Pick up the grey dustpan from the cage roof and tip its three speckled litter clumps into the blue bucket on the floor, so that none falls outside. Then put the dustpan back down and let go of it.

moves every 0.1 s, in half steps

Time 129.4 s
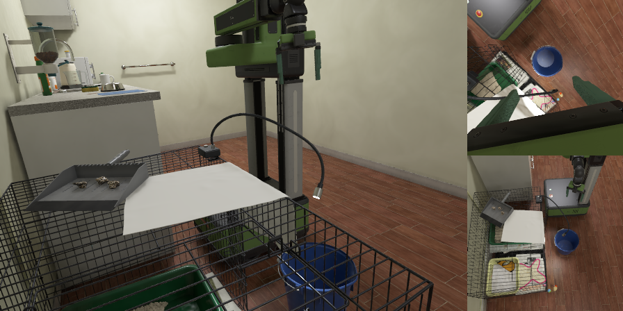C517 R555522502505600494600495496110e542455529

R500500500500500500466
R494500498500504500500
R483500494502510501500
R469500489503520499500
R456500483506530499500
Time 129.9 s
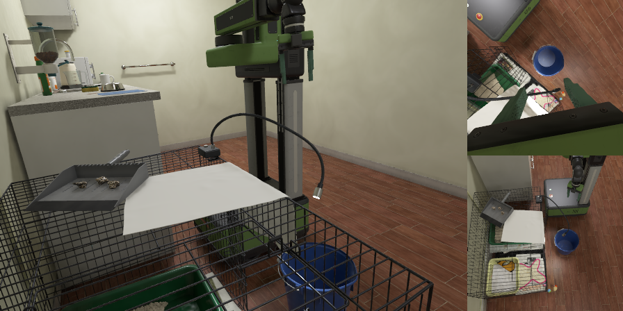C517 R552522501504600494599495490076e540455528

R444500480507538500500
R436500478507544500500
R434500476507548500500
R433500478508548498500
R433500478508550498500
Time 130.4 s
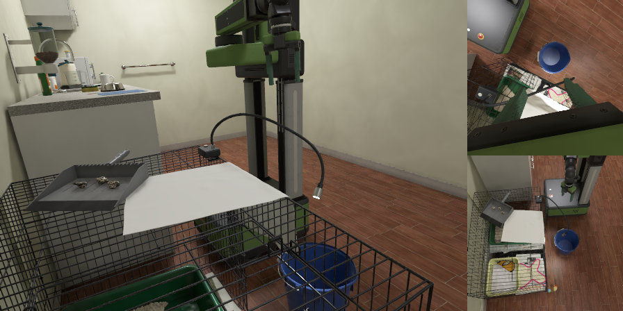C517 R540522496504600498592495460076e531455522

R435500479507548497500
R435500479507550497500
R435500479507548497500
R436500480507550497500
R436498480508548495500
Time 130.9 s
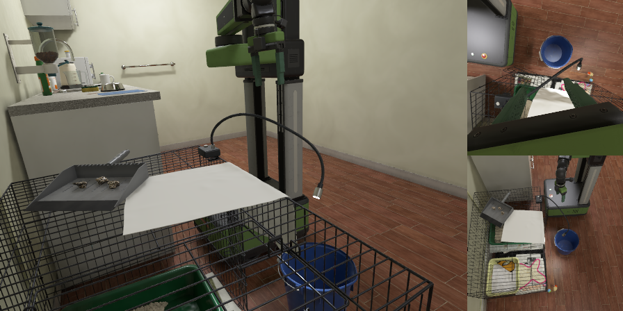C517 R527522492507600501573496432076e520455517

R436498480506550494500
R438498479506548494500
R438498479505548496500
R438498479505548496500
R438498479504550493500
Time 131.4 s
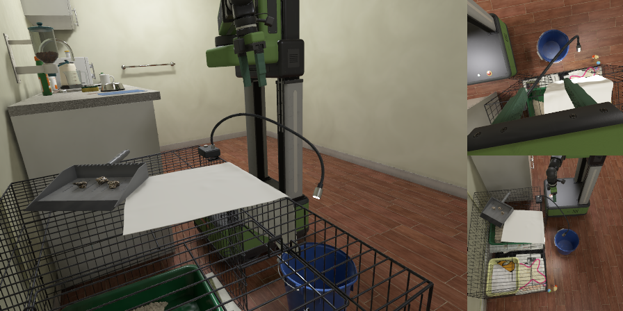C517 R515522488511599502547497412076e507455512

R439498477504550493500
R439498477503550492500
R437498476502548494500
R437498476502548494500
R435496475503548492500
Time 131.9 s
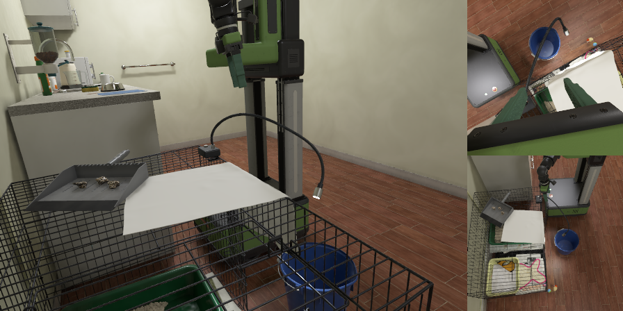C517 R503521484517599499515497401076e494455509

R434496474503550492500
R431496474500550493500
R429496473500550493500
R428496475500550493500
R426496474500548493500
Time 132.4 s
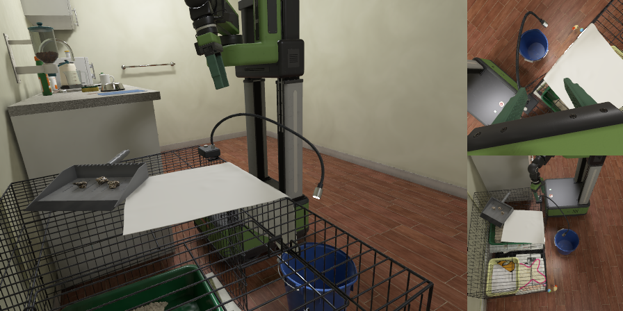C517 R490520478521598494480498402076e480455507

R425496473498548492500
R422496473497548493500
R419496474497550493500
R415496473497550493500
R412494474497550493500
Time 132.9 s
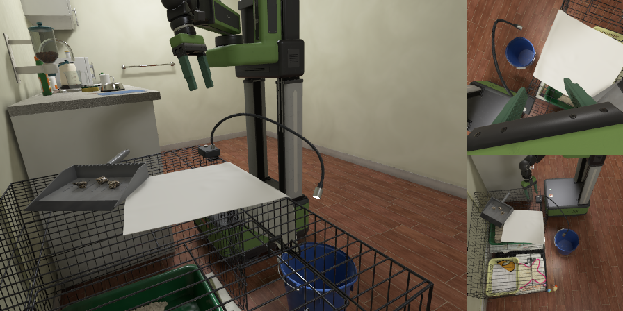C517 R474520473523596485449499414076e466455507

R411494476495548492500
R407494478494548494500
R403494480494550494500
R400494481494550494500
R399494482493550496500
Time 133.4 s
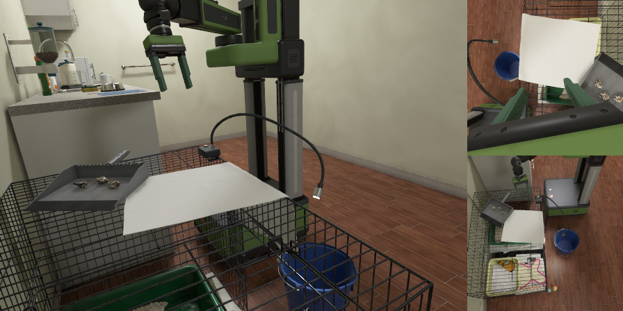C517 R455518469521594474423499436076e452455509

R396494485493550496500
R392494487495548497500
R389494490493548496500
R385494494492550497500
R382492498492550497500
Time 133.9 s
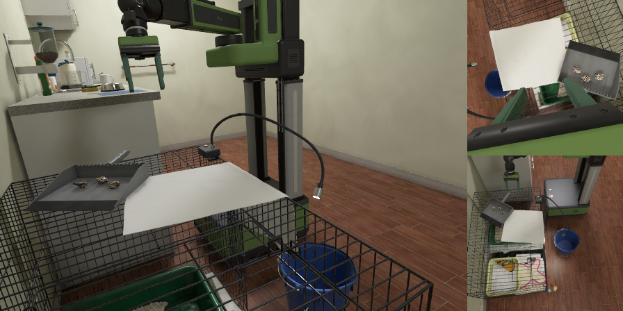C517 R434517466513593465407500464076e438455512

R380492501492550497500
R378492504494550498500
R380492508493548500500
R387492513493544500500
R399494516493538500500
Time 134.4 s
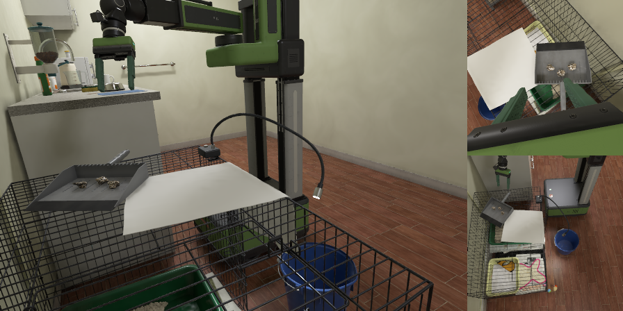C517 R411516468502591458400500496076e424455516

R414496516494532501500
R433496511494526501500
R449496510497520501500
R467498507497514501500
hold
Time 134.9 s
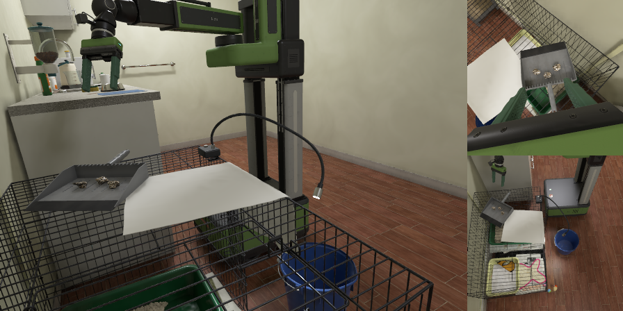C517 R399515470495590456401500511076e417455520

hold
hold
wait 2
R498506499e498506499
R498518499e498518499
R500532500e498532499
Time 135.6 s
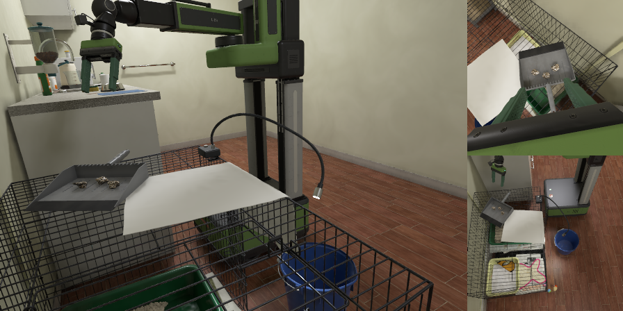C517 R399516470495589455401500512076e417456520

R500548500e499544497
R500562500e499554494
R500574500e498560489
R500576500e498562489
R500576500e498562492
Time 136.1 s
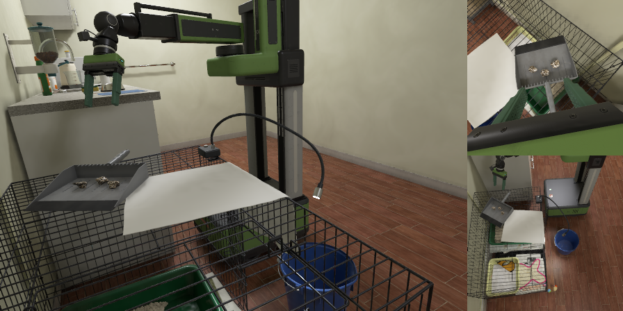C517 R399528470495590457401500512076e417466519

R500572500e499562494
R500570500e499562497
R500572500e499562497
R500572500e499562497
R500570500e498562499
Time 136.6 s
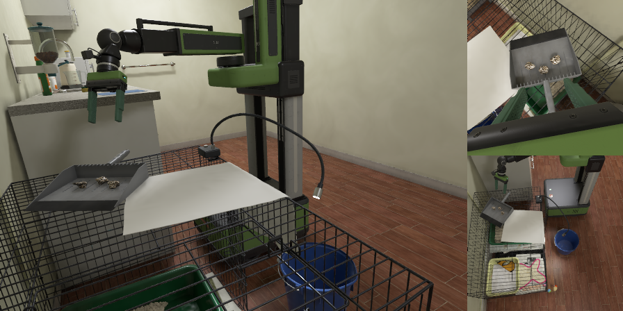C517 R399541470495590457401500512076e417479519

R500570500e498562499
R500570500e500562500
R500570500e499562497
R500572500e499562497
R500572500e499562497
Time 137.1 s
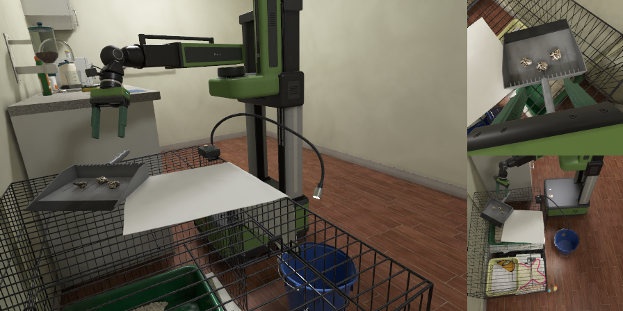C517 R399553470495590457401500512076e417491519

R500566500e500562500
R500556500e500560507
R500540500e500544507
R500524500
hold
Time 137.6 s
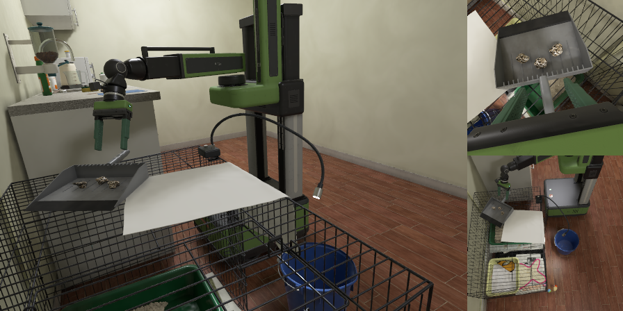C517 R399562470495589455401500512076e417502520

hold
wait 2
R500504500
R500518500e498518499
R500538500e499536497
R500556500e499552494
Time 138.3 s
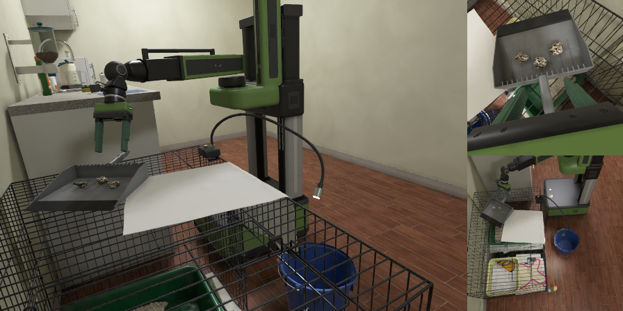C517 R399564470495589455401500512076e417504520

R500568500e497560493
R500568500e499562494
R500558500e499560502
R500542500e499542502
Re499524502
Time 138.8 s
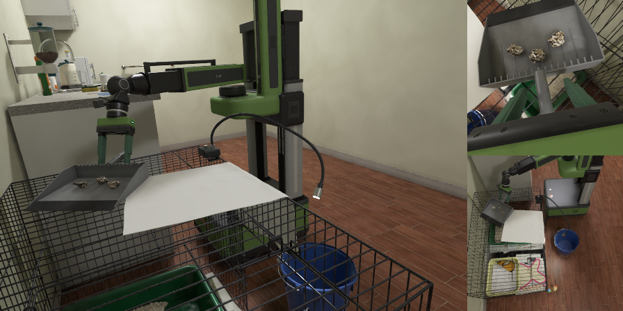C517 R399576470495589456401500512076e417516520

hold
hold
hold
R499500494500500500485
R499500490500500500470
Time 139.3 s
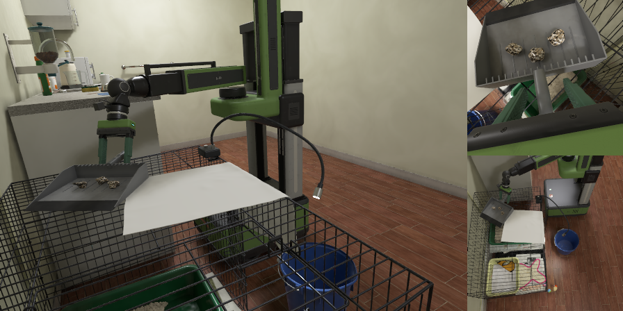C517 R399577469495589455401500512067e417517520

R500500486
R501500487500502500500
hold
hold
hold
R501498498500500500460
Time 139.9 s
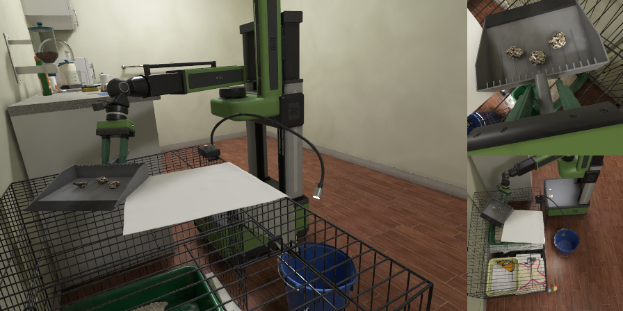C517 R399577468494589456401500513046e417517518

R500498500500500500460
R500500500500500500460
R500500500500500500469
hold
hold
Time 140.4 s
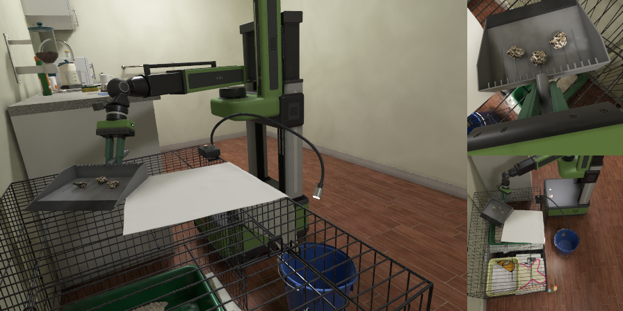C517 R399577467494589455401500513022e417517518

hold
hold
R498496499
R498482499e499482497
R498464499e501464498
R501442498e502450504
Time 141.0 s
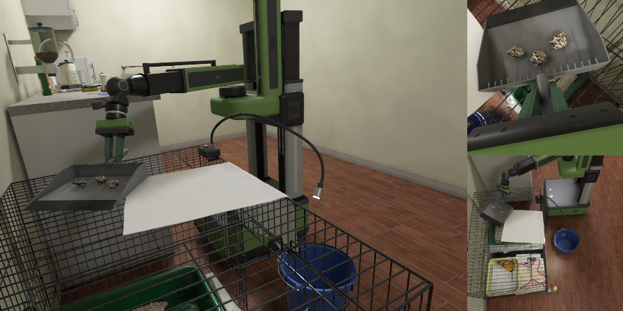C517 R399575467494590457401500513022e417515517

R500428500e502442511
R500422500e503438514
R500422500e501438513
R500430500e501438503
R500448500e499446497
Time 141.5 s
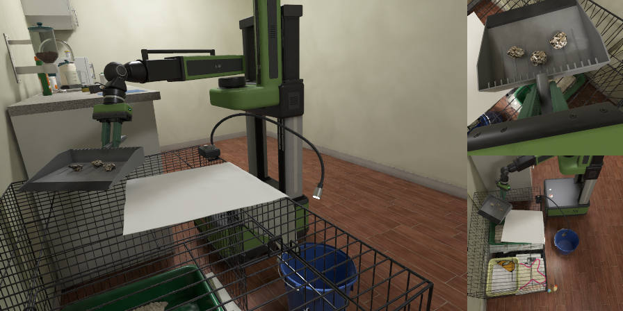C517 R399562467494589455401500513022e417503518

R500468500500500500500
hold
hold
hold
R519496493497496501500
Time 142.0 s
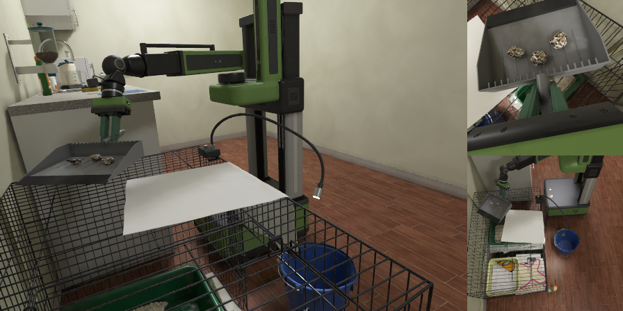C517 R399559467494589456401500513022e417499518

R541496484497492501500
R572496473497488501500
R598496463497484501500
R618496457498480499500
R631496452498476499500
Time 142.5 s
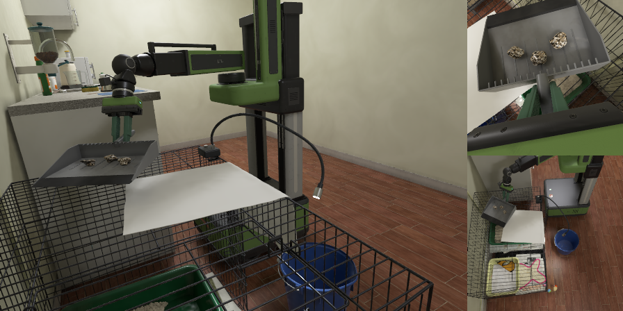C517 R413559462497589455400500505022e427499514

R639496452498474499500
R641496451498472499500
R643496452497472501500
R644496455497472501500
R645496456497472501500
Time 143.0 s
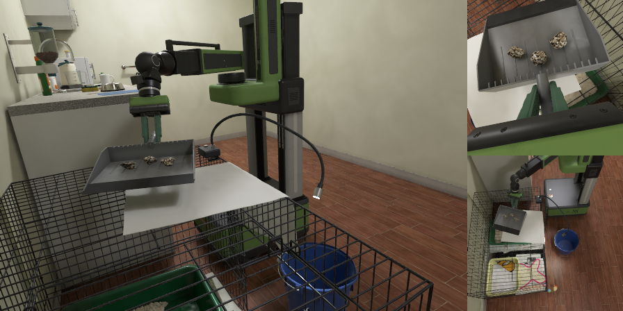C517 R440559453505590456401499487022e446499506

R646496459498472499500
R646496459498470499500
R646496461498470499500
R647496464498470499500
R648496467498470499500
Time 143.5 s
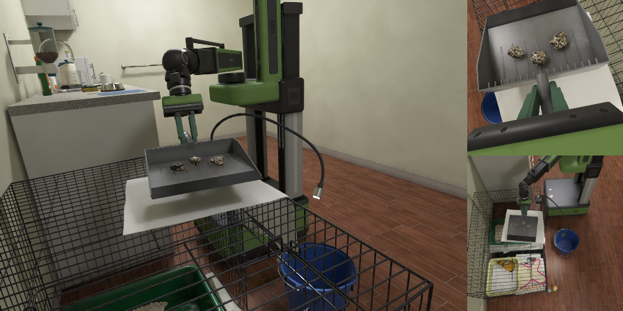C517 R469559445514590458406499467022e465499497

R648496470498468499500
R648494470497468498500
R648494474497468498500
R648494477498468499500
R650496482498468499500
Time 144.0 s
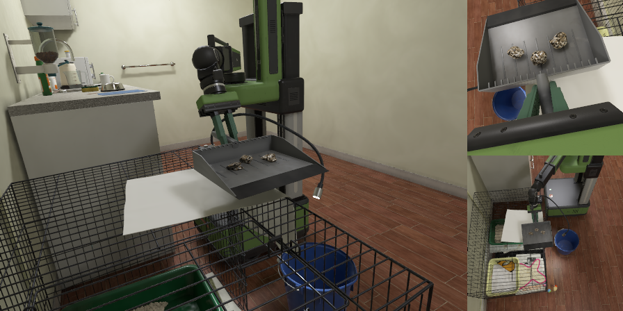C517 R498559439523590462415499448022e485499490

R650496485498468499500
R651496491498468496500
R652496494498466496500
R652496501499466497500
R652496505498466499500
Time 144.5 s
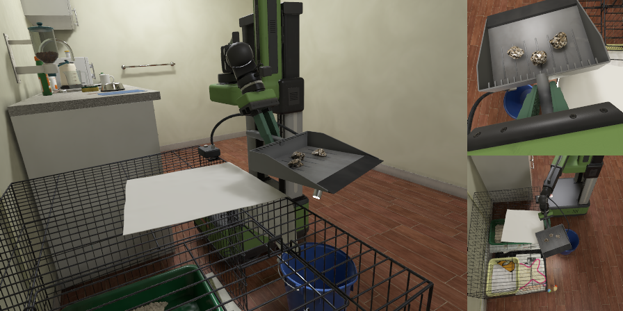C517 R528559437531590468429499430022e506499484

R650496511498466499500
R650496519497466498500
R648496529499466497500
R644496539499466497500
R641496551499466497500
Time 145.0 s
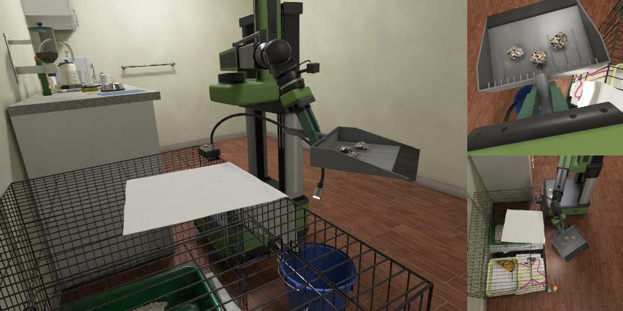C517 R557559441537590476447499415022e528499482

R636494562499468497500
R628494578499470497500
R617494592499470497500
R600496607499472497500
R582496620499476497500
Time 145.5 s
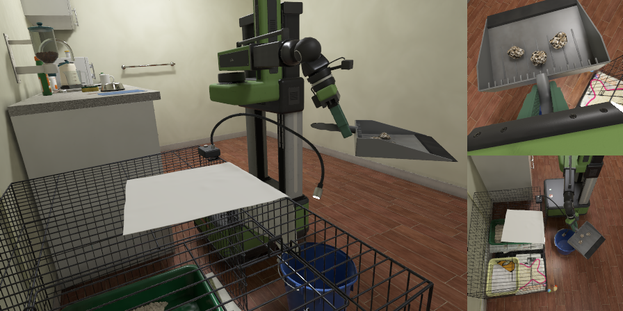C517 R582559457541590485467499406022e546498491

R560498632499482497500
R539498642499486497500
R517498647499490497500
R501496646499492497500
R487496637
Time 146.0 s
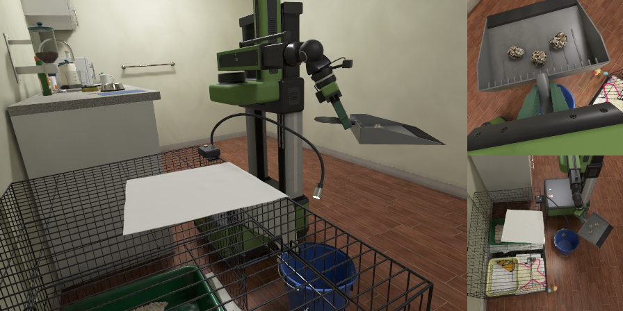C517 R590559484543590488476498403022e551499515

R478496626501498498500
R475498608
R476498589501502498500
R479498565
R484498547
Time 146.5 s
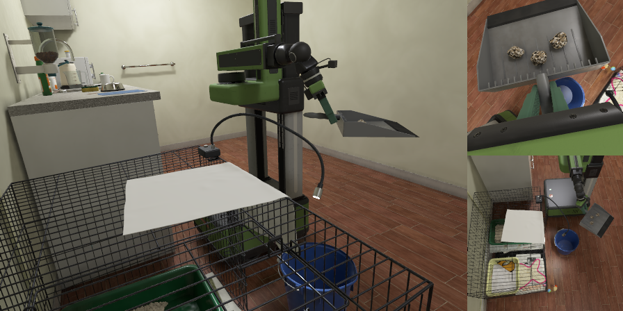C517 R585559505542590488476499403022e546498535

R491498528
hold
hold
R499498502500500496500
hold
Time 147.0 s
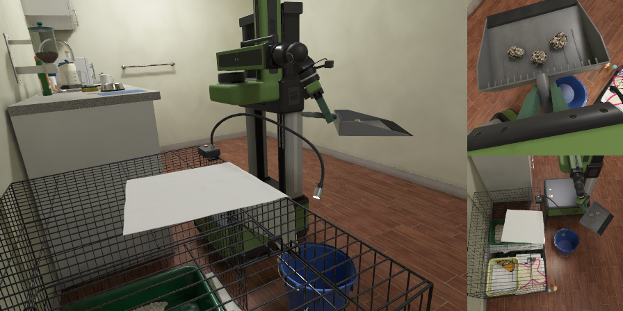C517 R584559508542590489476499403022e545498538

hold
hold
hold
R500502500
R500508500
R500518500e498520499
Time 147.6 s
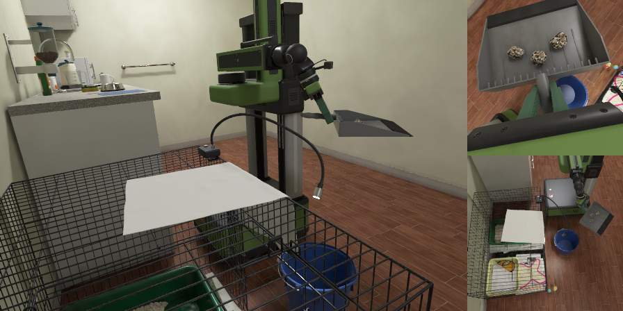C517 R584560508543590489476500403022e544499538

R500528500e498532499
R500540500e498542499
R500550500e501552498
R500560500e502558497
R500570500e505560496
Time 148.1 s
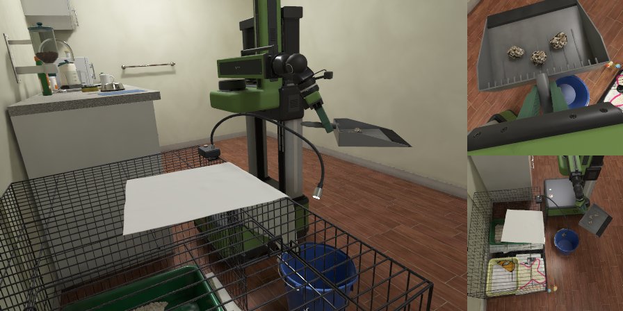C517 R584569508543590489476500403022e544507538

R500572500e507562497
R500572500e505562496
R500568500e501562498
R500568500e498562499
R500568500e498562499
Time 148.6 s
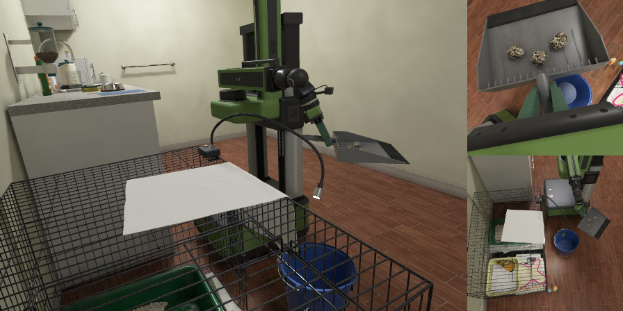C517 R584582508541590489476500403022e545520538

R500568500e498562499
R500568500e498562499
R500568500e498562499
R500568500e498562499
R500568500e498562499
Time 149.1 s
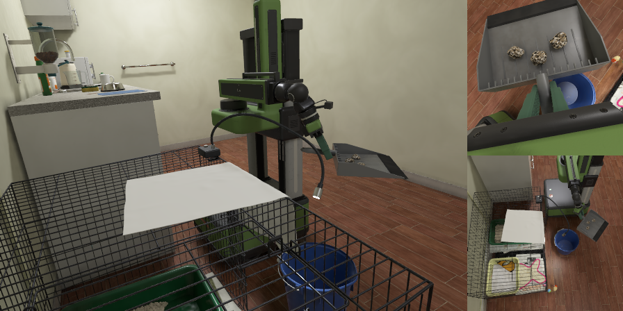C517 R584594508541590489476500403022e545532538

R500568500e498562499
R500568500e498562499
R500568500e498562499
R500568500e498562499
R500568500e498562499
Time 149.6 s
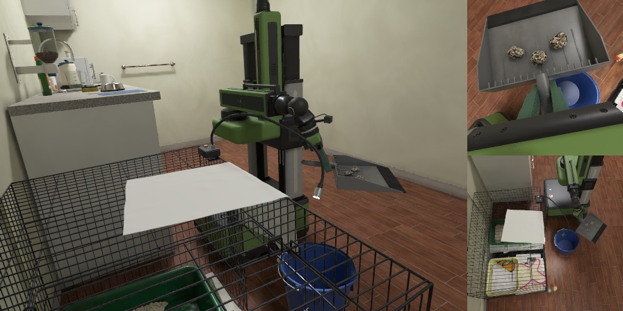C517 R584607508541590489476500403022e545545538

R500570500e498562499
R500568500e498562499
R499568502e498562499
R499570502e498562499
R498568499e498562499
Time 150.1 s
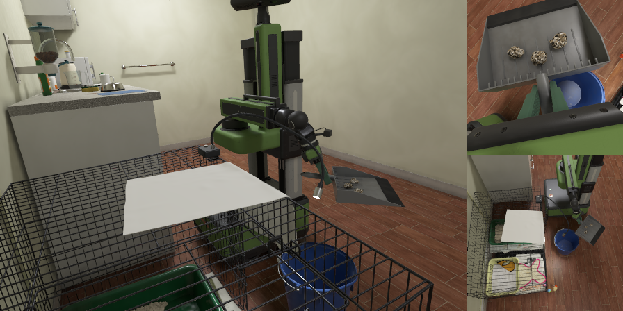C517 R584619508541590489476500403022e545557538

R498568499e499562497
R500568500e498562499
R500566500e498562499
R500562500e496562500
R500554500e492562502
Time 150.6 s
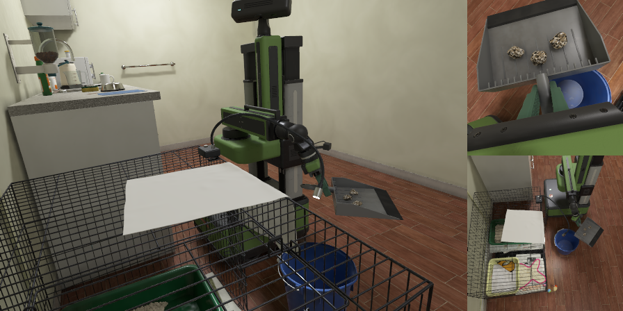C517 R584632508542590489476500403022e545570538

R500544500e492550502
R500530500e496536500
R500516500e498520499
hold
hold
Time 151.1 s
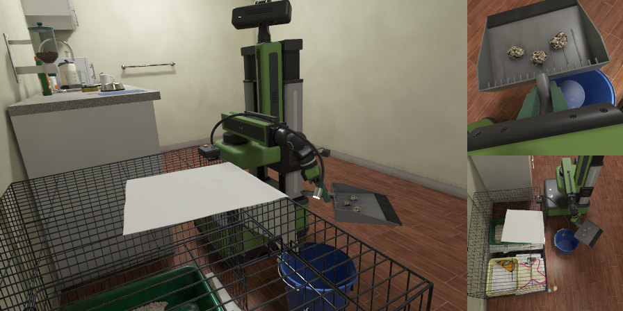C517 R584637508543590489476500403022e544577538

hold
R497498498501502498500
R480500490500506500500
R460502481502512501500
R431506470501518506500
R406510461503524509500
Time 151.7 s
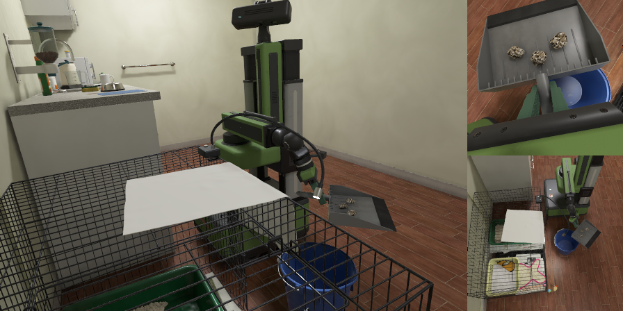C517 R578638505540591487469500405022e541577537

R384514458506530513500
R366516461508534517500
R359518471510534521500
R357518486512532522500
R366518504516524527500
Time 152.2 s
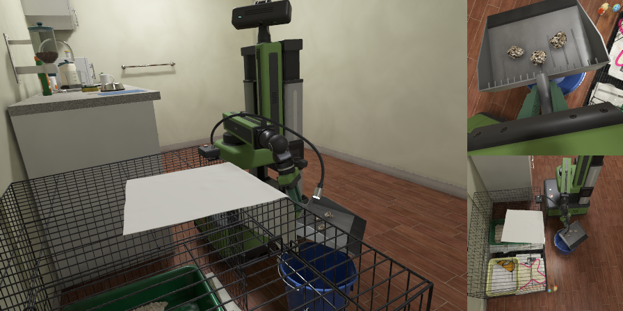C517 R552641499524596486449501414022e529577532

R378516523518518531500
R392514537522510533500
R405510548522504533500
R417504551522502533500
R425500549521500530500
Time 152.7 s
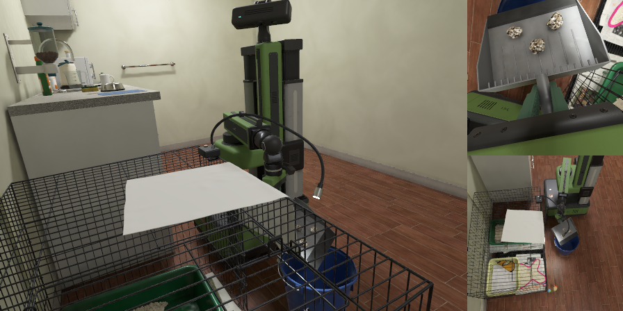C517 R532644506501600500444500417022e524577531

R438496544517500525500
R448496536513500520500
R461496527511500517500
R471496519507500512500
hold
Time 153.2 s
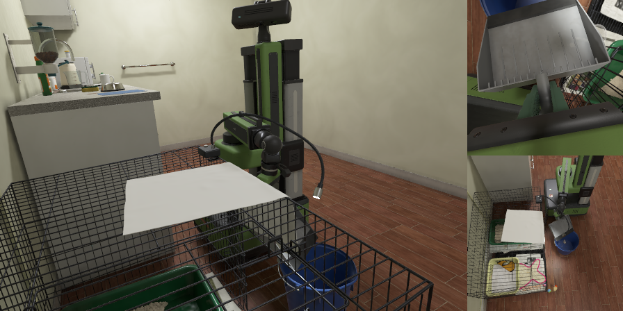C517 R523643512488599508444500417022e524577531

hold
R498498503502500501500
hold
hold
hold
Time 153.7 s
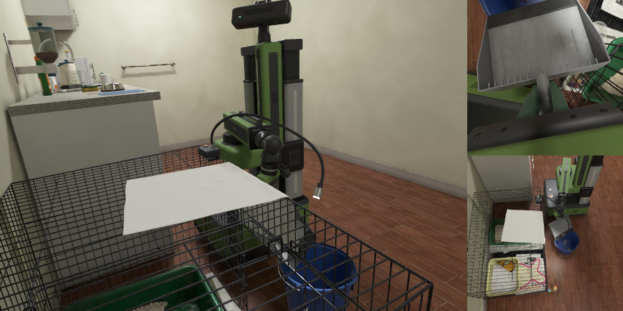C517 R522643513487599510444500417022e524577531

hold
R516502494496496495500
R538504486492494490500
R565506480488488482500
R590506475485486476500
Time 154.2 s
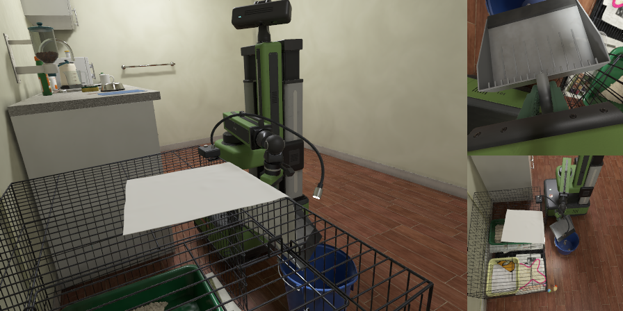C517 R528643511492600505447500415022e526577531

R610504474484482470500
R623500475481480466500
R631496478482478465500
R637490484483478463500
R639484488483478463500
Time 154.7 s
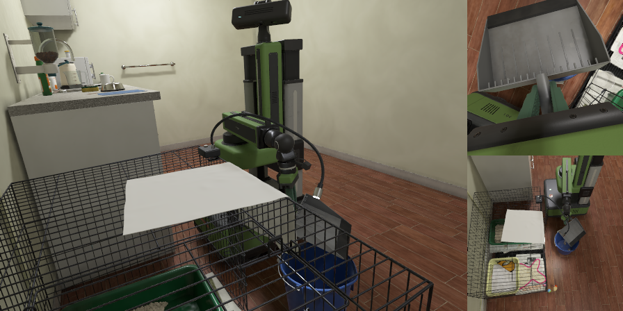C517 R553643507513599495460500408022e534577534

R639480495485480461500
R633476500486480462500
R621474505487482465500
R604474508489484469500
R586476508492488476500
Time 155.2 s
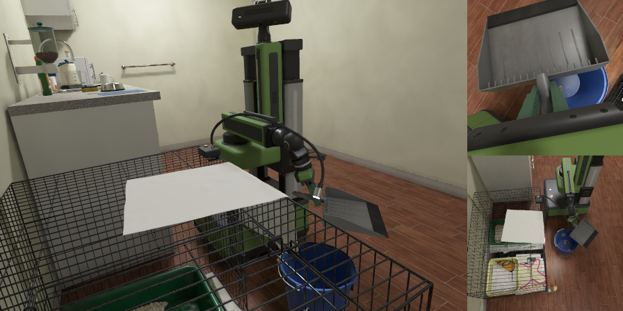C517 R576639507536593489472500404022e542577537

R566480509494490480500
R548484507495492485500
hold
hold
R506496502500500496500
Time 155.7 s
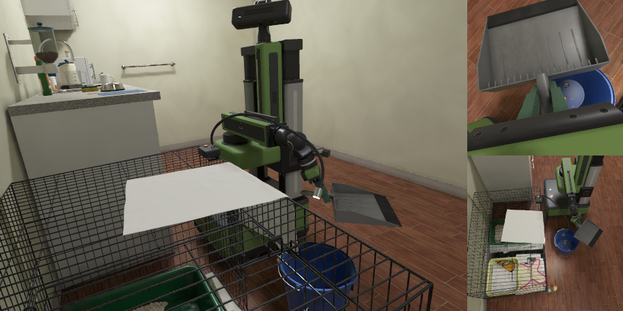C517 R584637508543590489476500403022e544577538

hold
hold
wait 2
R500494500
R500486500e497490501
R500476500e497478501
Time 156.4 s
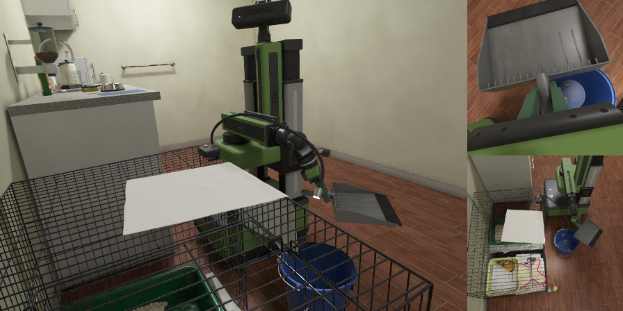C517 R584636508543590489475500403022e544576538

R500466500e497468501
R500454500e497458501
R500444500e496448502
R500434500e493442503
R500426500e491440503
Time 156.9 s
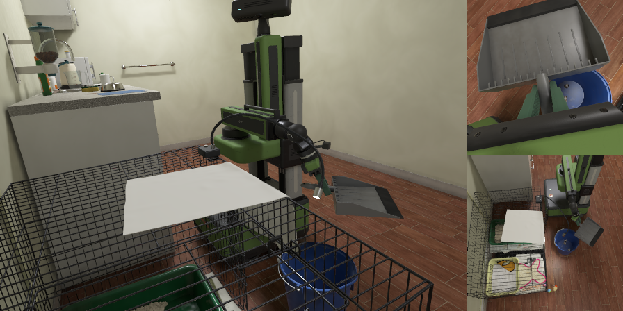C517 R584628508543590489475500403022e544568538

R498422499e490438505
R498424499e491438503
R500426500e495438504
R500426500e496438502
R500426500e496438502
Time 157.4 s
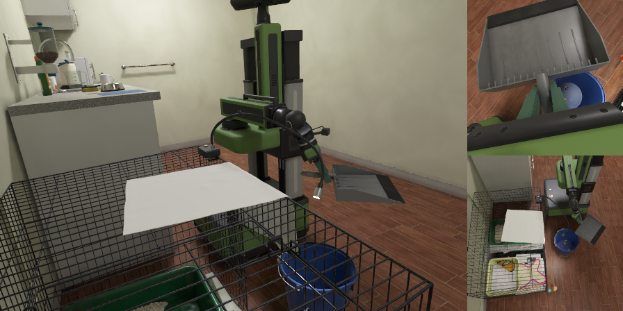C517 R584615508545589489475500403022e543556538

R500428500e496438502
R500428500e496438502
R500428500e496438502
R500426500e496438502
R500426500e496438502
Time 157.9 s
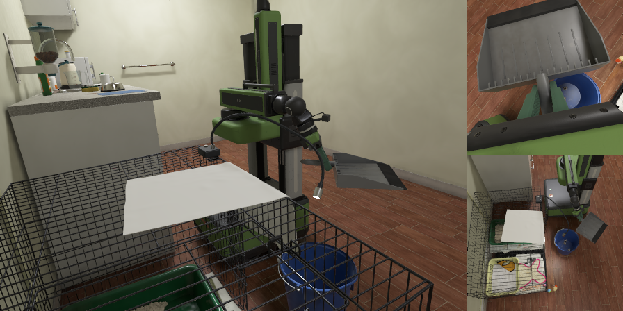C517 R584603508545589489475500403022e543543538

R500426500e496438502
R500426500e496438502
R500426500e496438502
R500428500e496438502
R500428500e497438501
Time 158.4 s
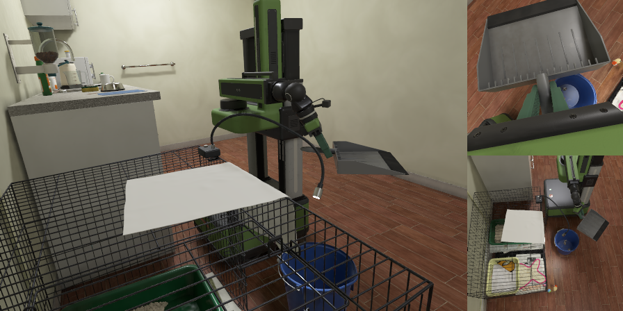C517 R584590508545589489475500403022e543531538

R500426500e496438502
R500428500e496438502
R500428500e496438502
R500428500e497438501
R499428502e496438502
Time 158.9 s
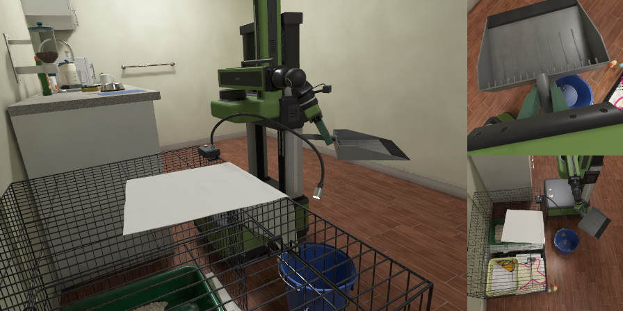C517 R584578508545589489475500403022e543518538

R499426502e496438502
R500426500e496438502
R500428500e497438501
R500434500e503438499
R500442500e506440499
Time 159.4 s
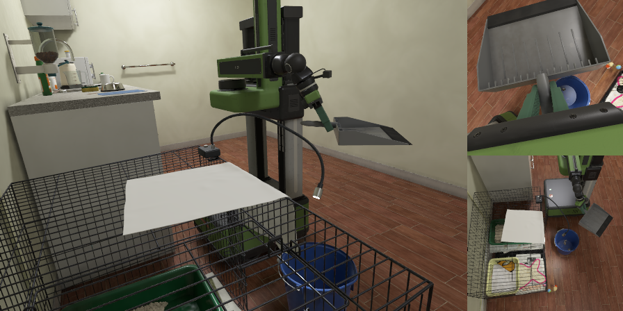C517 R584565508544589489475500403022e543506538

R500452500e506452499
R500466500e503466499
R500480500e500482500
hold
hold
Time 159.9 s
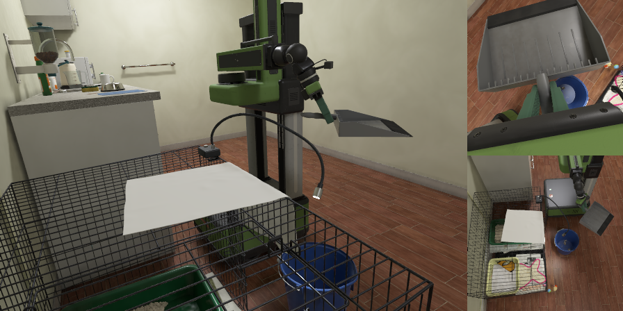C517 R584559508543590489475500403022e544499538

hold
R506496480
R513496458499498497500
R521498428
R527498403
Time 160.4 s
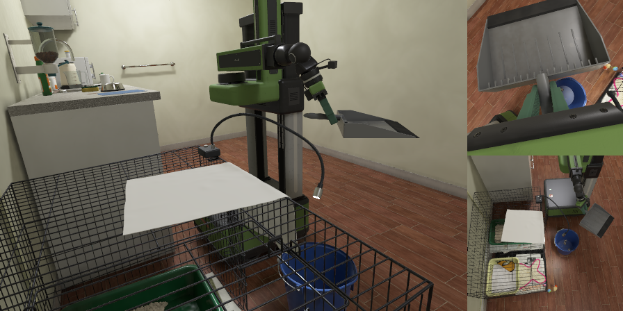C517 R586559501543590490476501403022e546499532

R527498381
R523496365
R511496357497504498500
R499496354497506498500
R479496355498512499500
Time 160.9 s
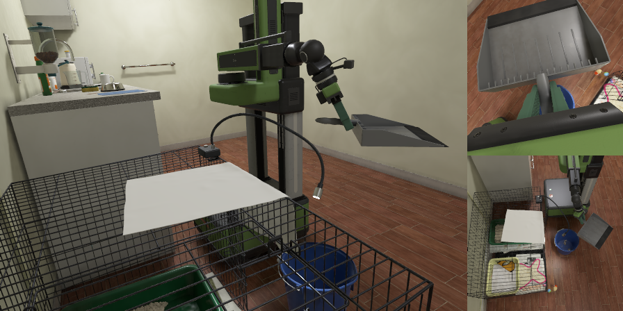C517 R589559475543590489475500403022e551499508

R458496359499516497500
R436498368499520497500
R415498378498524499500
R397498395498528499500
R382498409498530499500
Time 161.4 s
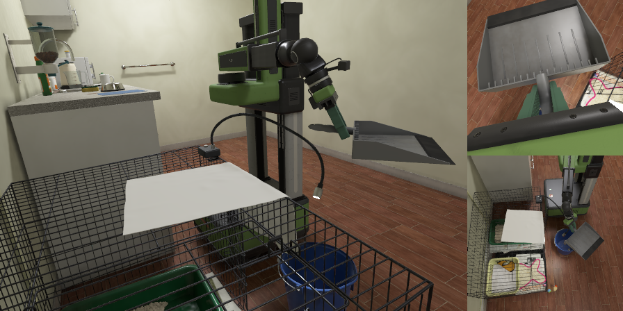C517 R575559450541590483460501408022e542499487

R371498426498532499500
R363498440498532499500
R357498453498534499500
R353498462498534499500
R351498473498534499500
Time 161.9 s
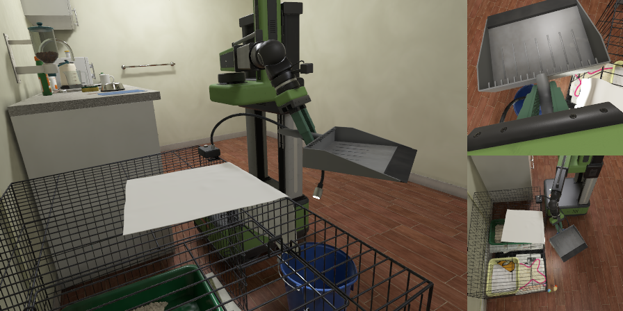C517 R548559439536589474441500419022e522499481

R350498481498534499500
R349498490498534499500
R349498498498534499500
R349498502498534499500
R350498508498532499500
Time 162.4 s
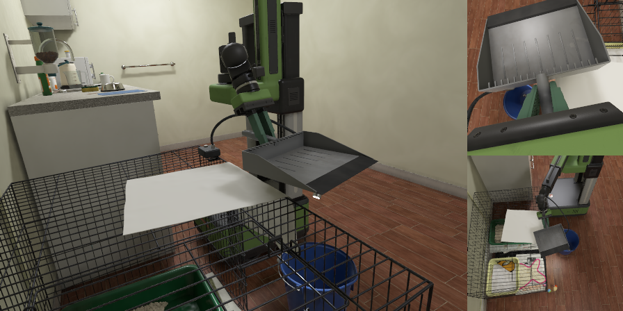C517 R518559437529589466424500436022e501499485

R349500512500532500500
R350500515500532500500
R349500519500532500500
R352498523498532499500
R351498527498532499500
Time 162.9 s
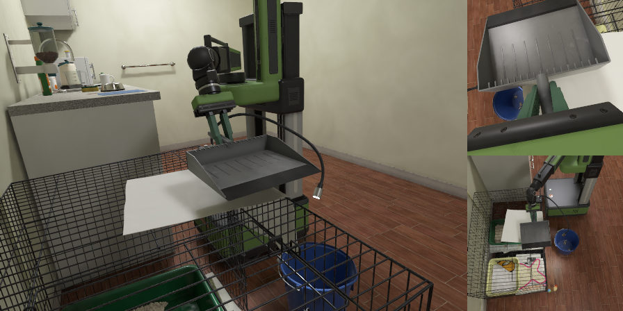C517 R489559441521590461411501454022e480499491

R352498530498532499500
R352498533498532499500
R353498536500530500500
R354498539500530500500
R355498540499530502500
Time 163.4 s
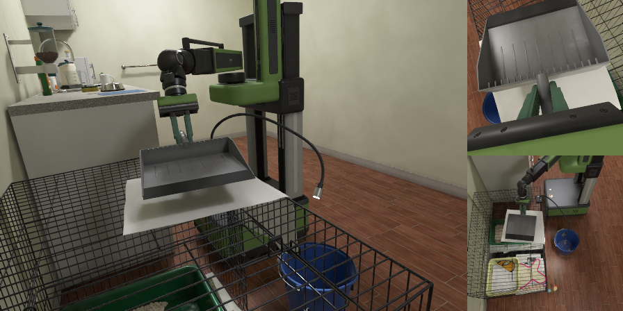C517 R460559447513590457404501473022e460499499

R354498541499530502500
R356498542499528502500
R356498545498528499500
R355498547498528499500
R357498548500528500500
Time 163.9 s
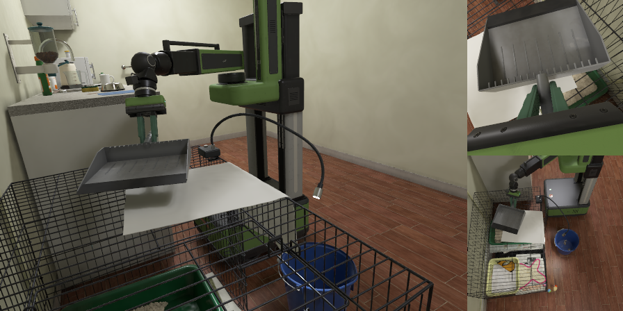C517 R431559456504590456400501493022e441499507

R359498549499526502500
R367498547499524502500
R377498547499522502500
R395498541499520502500
R412498533499516502500
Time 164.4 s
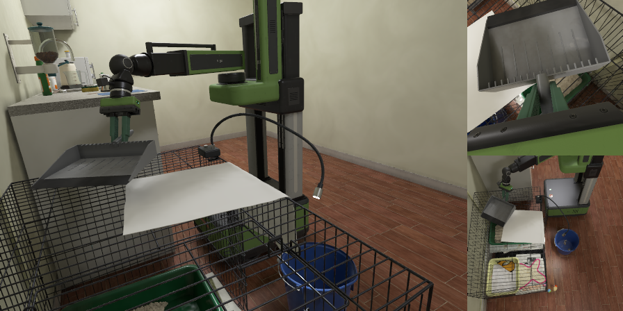C517 R407559465497590456400501509022e423499515

R434498524497512501500
R453496517
R472498510
R486498507499502502500
hold
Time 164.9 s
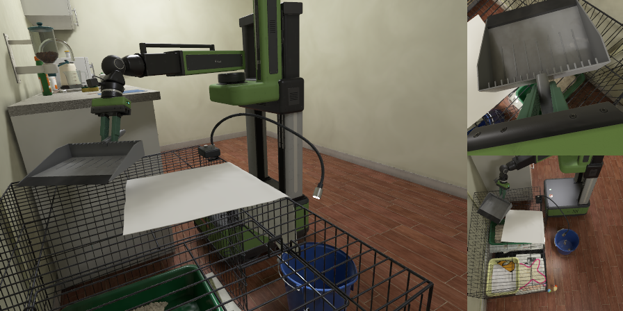C517 R399559468495590456401501513022e417499517

hold
R500496500497500501500
hold
R501498498
R500508500e502510501
R500524500e502526501
R500544500e503542499
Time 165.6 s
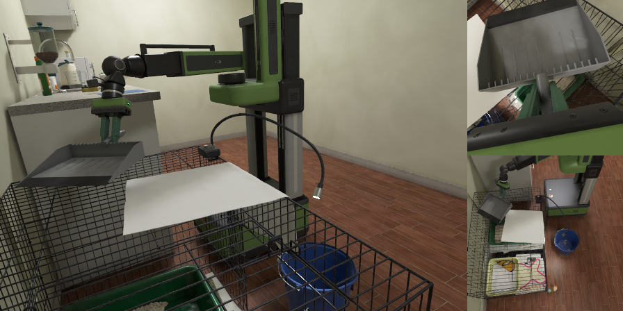C517 R399560468495590456401500513022e417500518

R500560500e500554496
R500570500e500560493
R500570500e500562493
R500566500e501562498
R500554500494500501500e503560507
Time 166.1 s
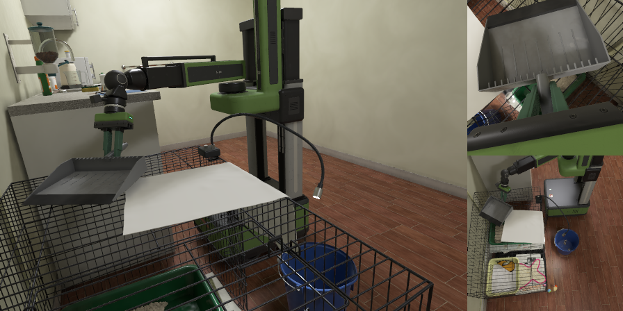C517 R399572468495590457401500513022e417512517

R500536500e503542507
hold
hold
hold
hold
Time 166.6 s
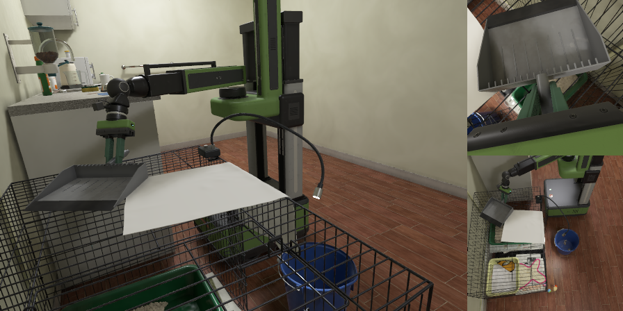C517 R399577467495589455401501513022e417517518

R500502500502500501540
R500502500502500501540
R500500500502500501540
R500500500500500500530
hold
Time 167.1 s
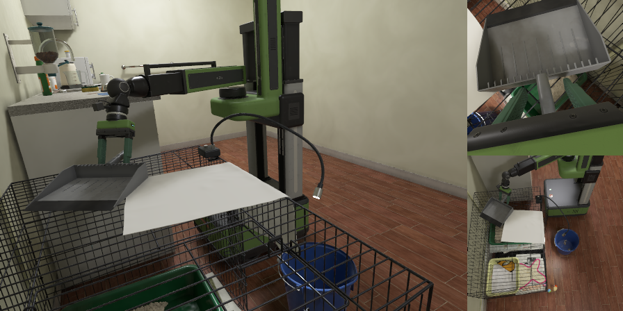C517 R399577468494589456401500513076e417517518

hold
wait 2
R500496500
R500488500e501486498
R500472500e501472498
R500454500e500458500
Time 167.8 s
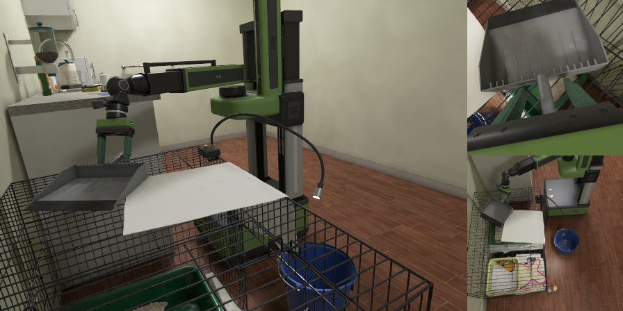C517 R399575468494589456401500513076e417515518

R500438500e501446506
R500426500e502440508
R500426500e502438508
R500428500e501438506
R498430499e501438503
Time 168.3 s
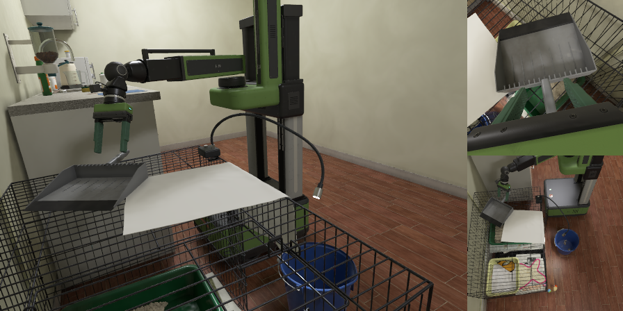C517 R399562467494589454401500513076e417504519

R498432499e500438500
R500430500e500438500
R500430500e502438501
R500436500e499438497
R500448500e498444492
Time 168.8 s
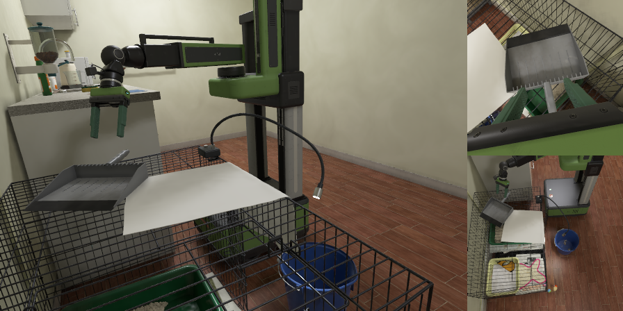C517 R399550467494589454401500513076e417491519

Re500462493
R500484500
hold
hold
hold
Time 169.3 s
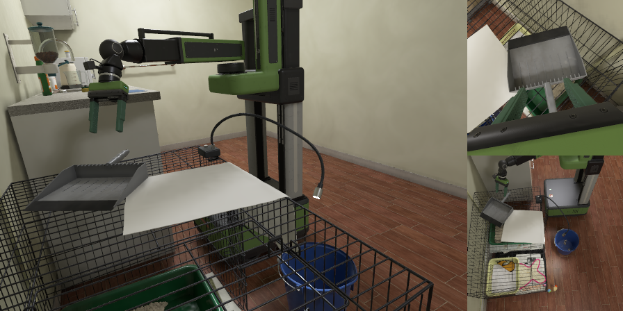C517 R399547467494589455401500513076e417487518

hold
hold
hold
hold
hold
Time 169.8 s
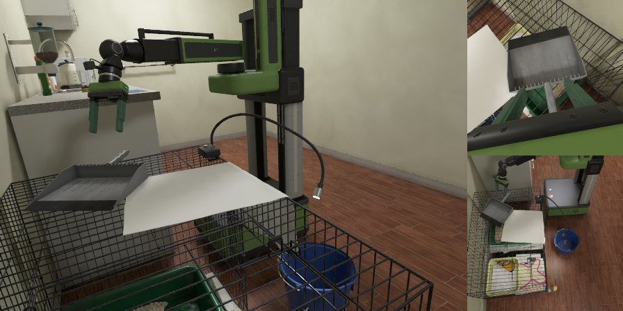C517 R399547467494589455401500513076e417487518

done
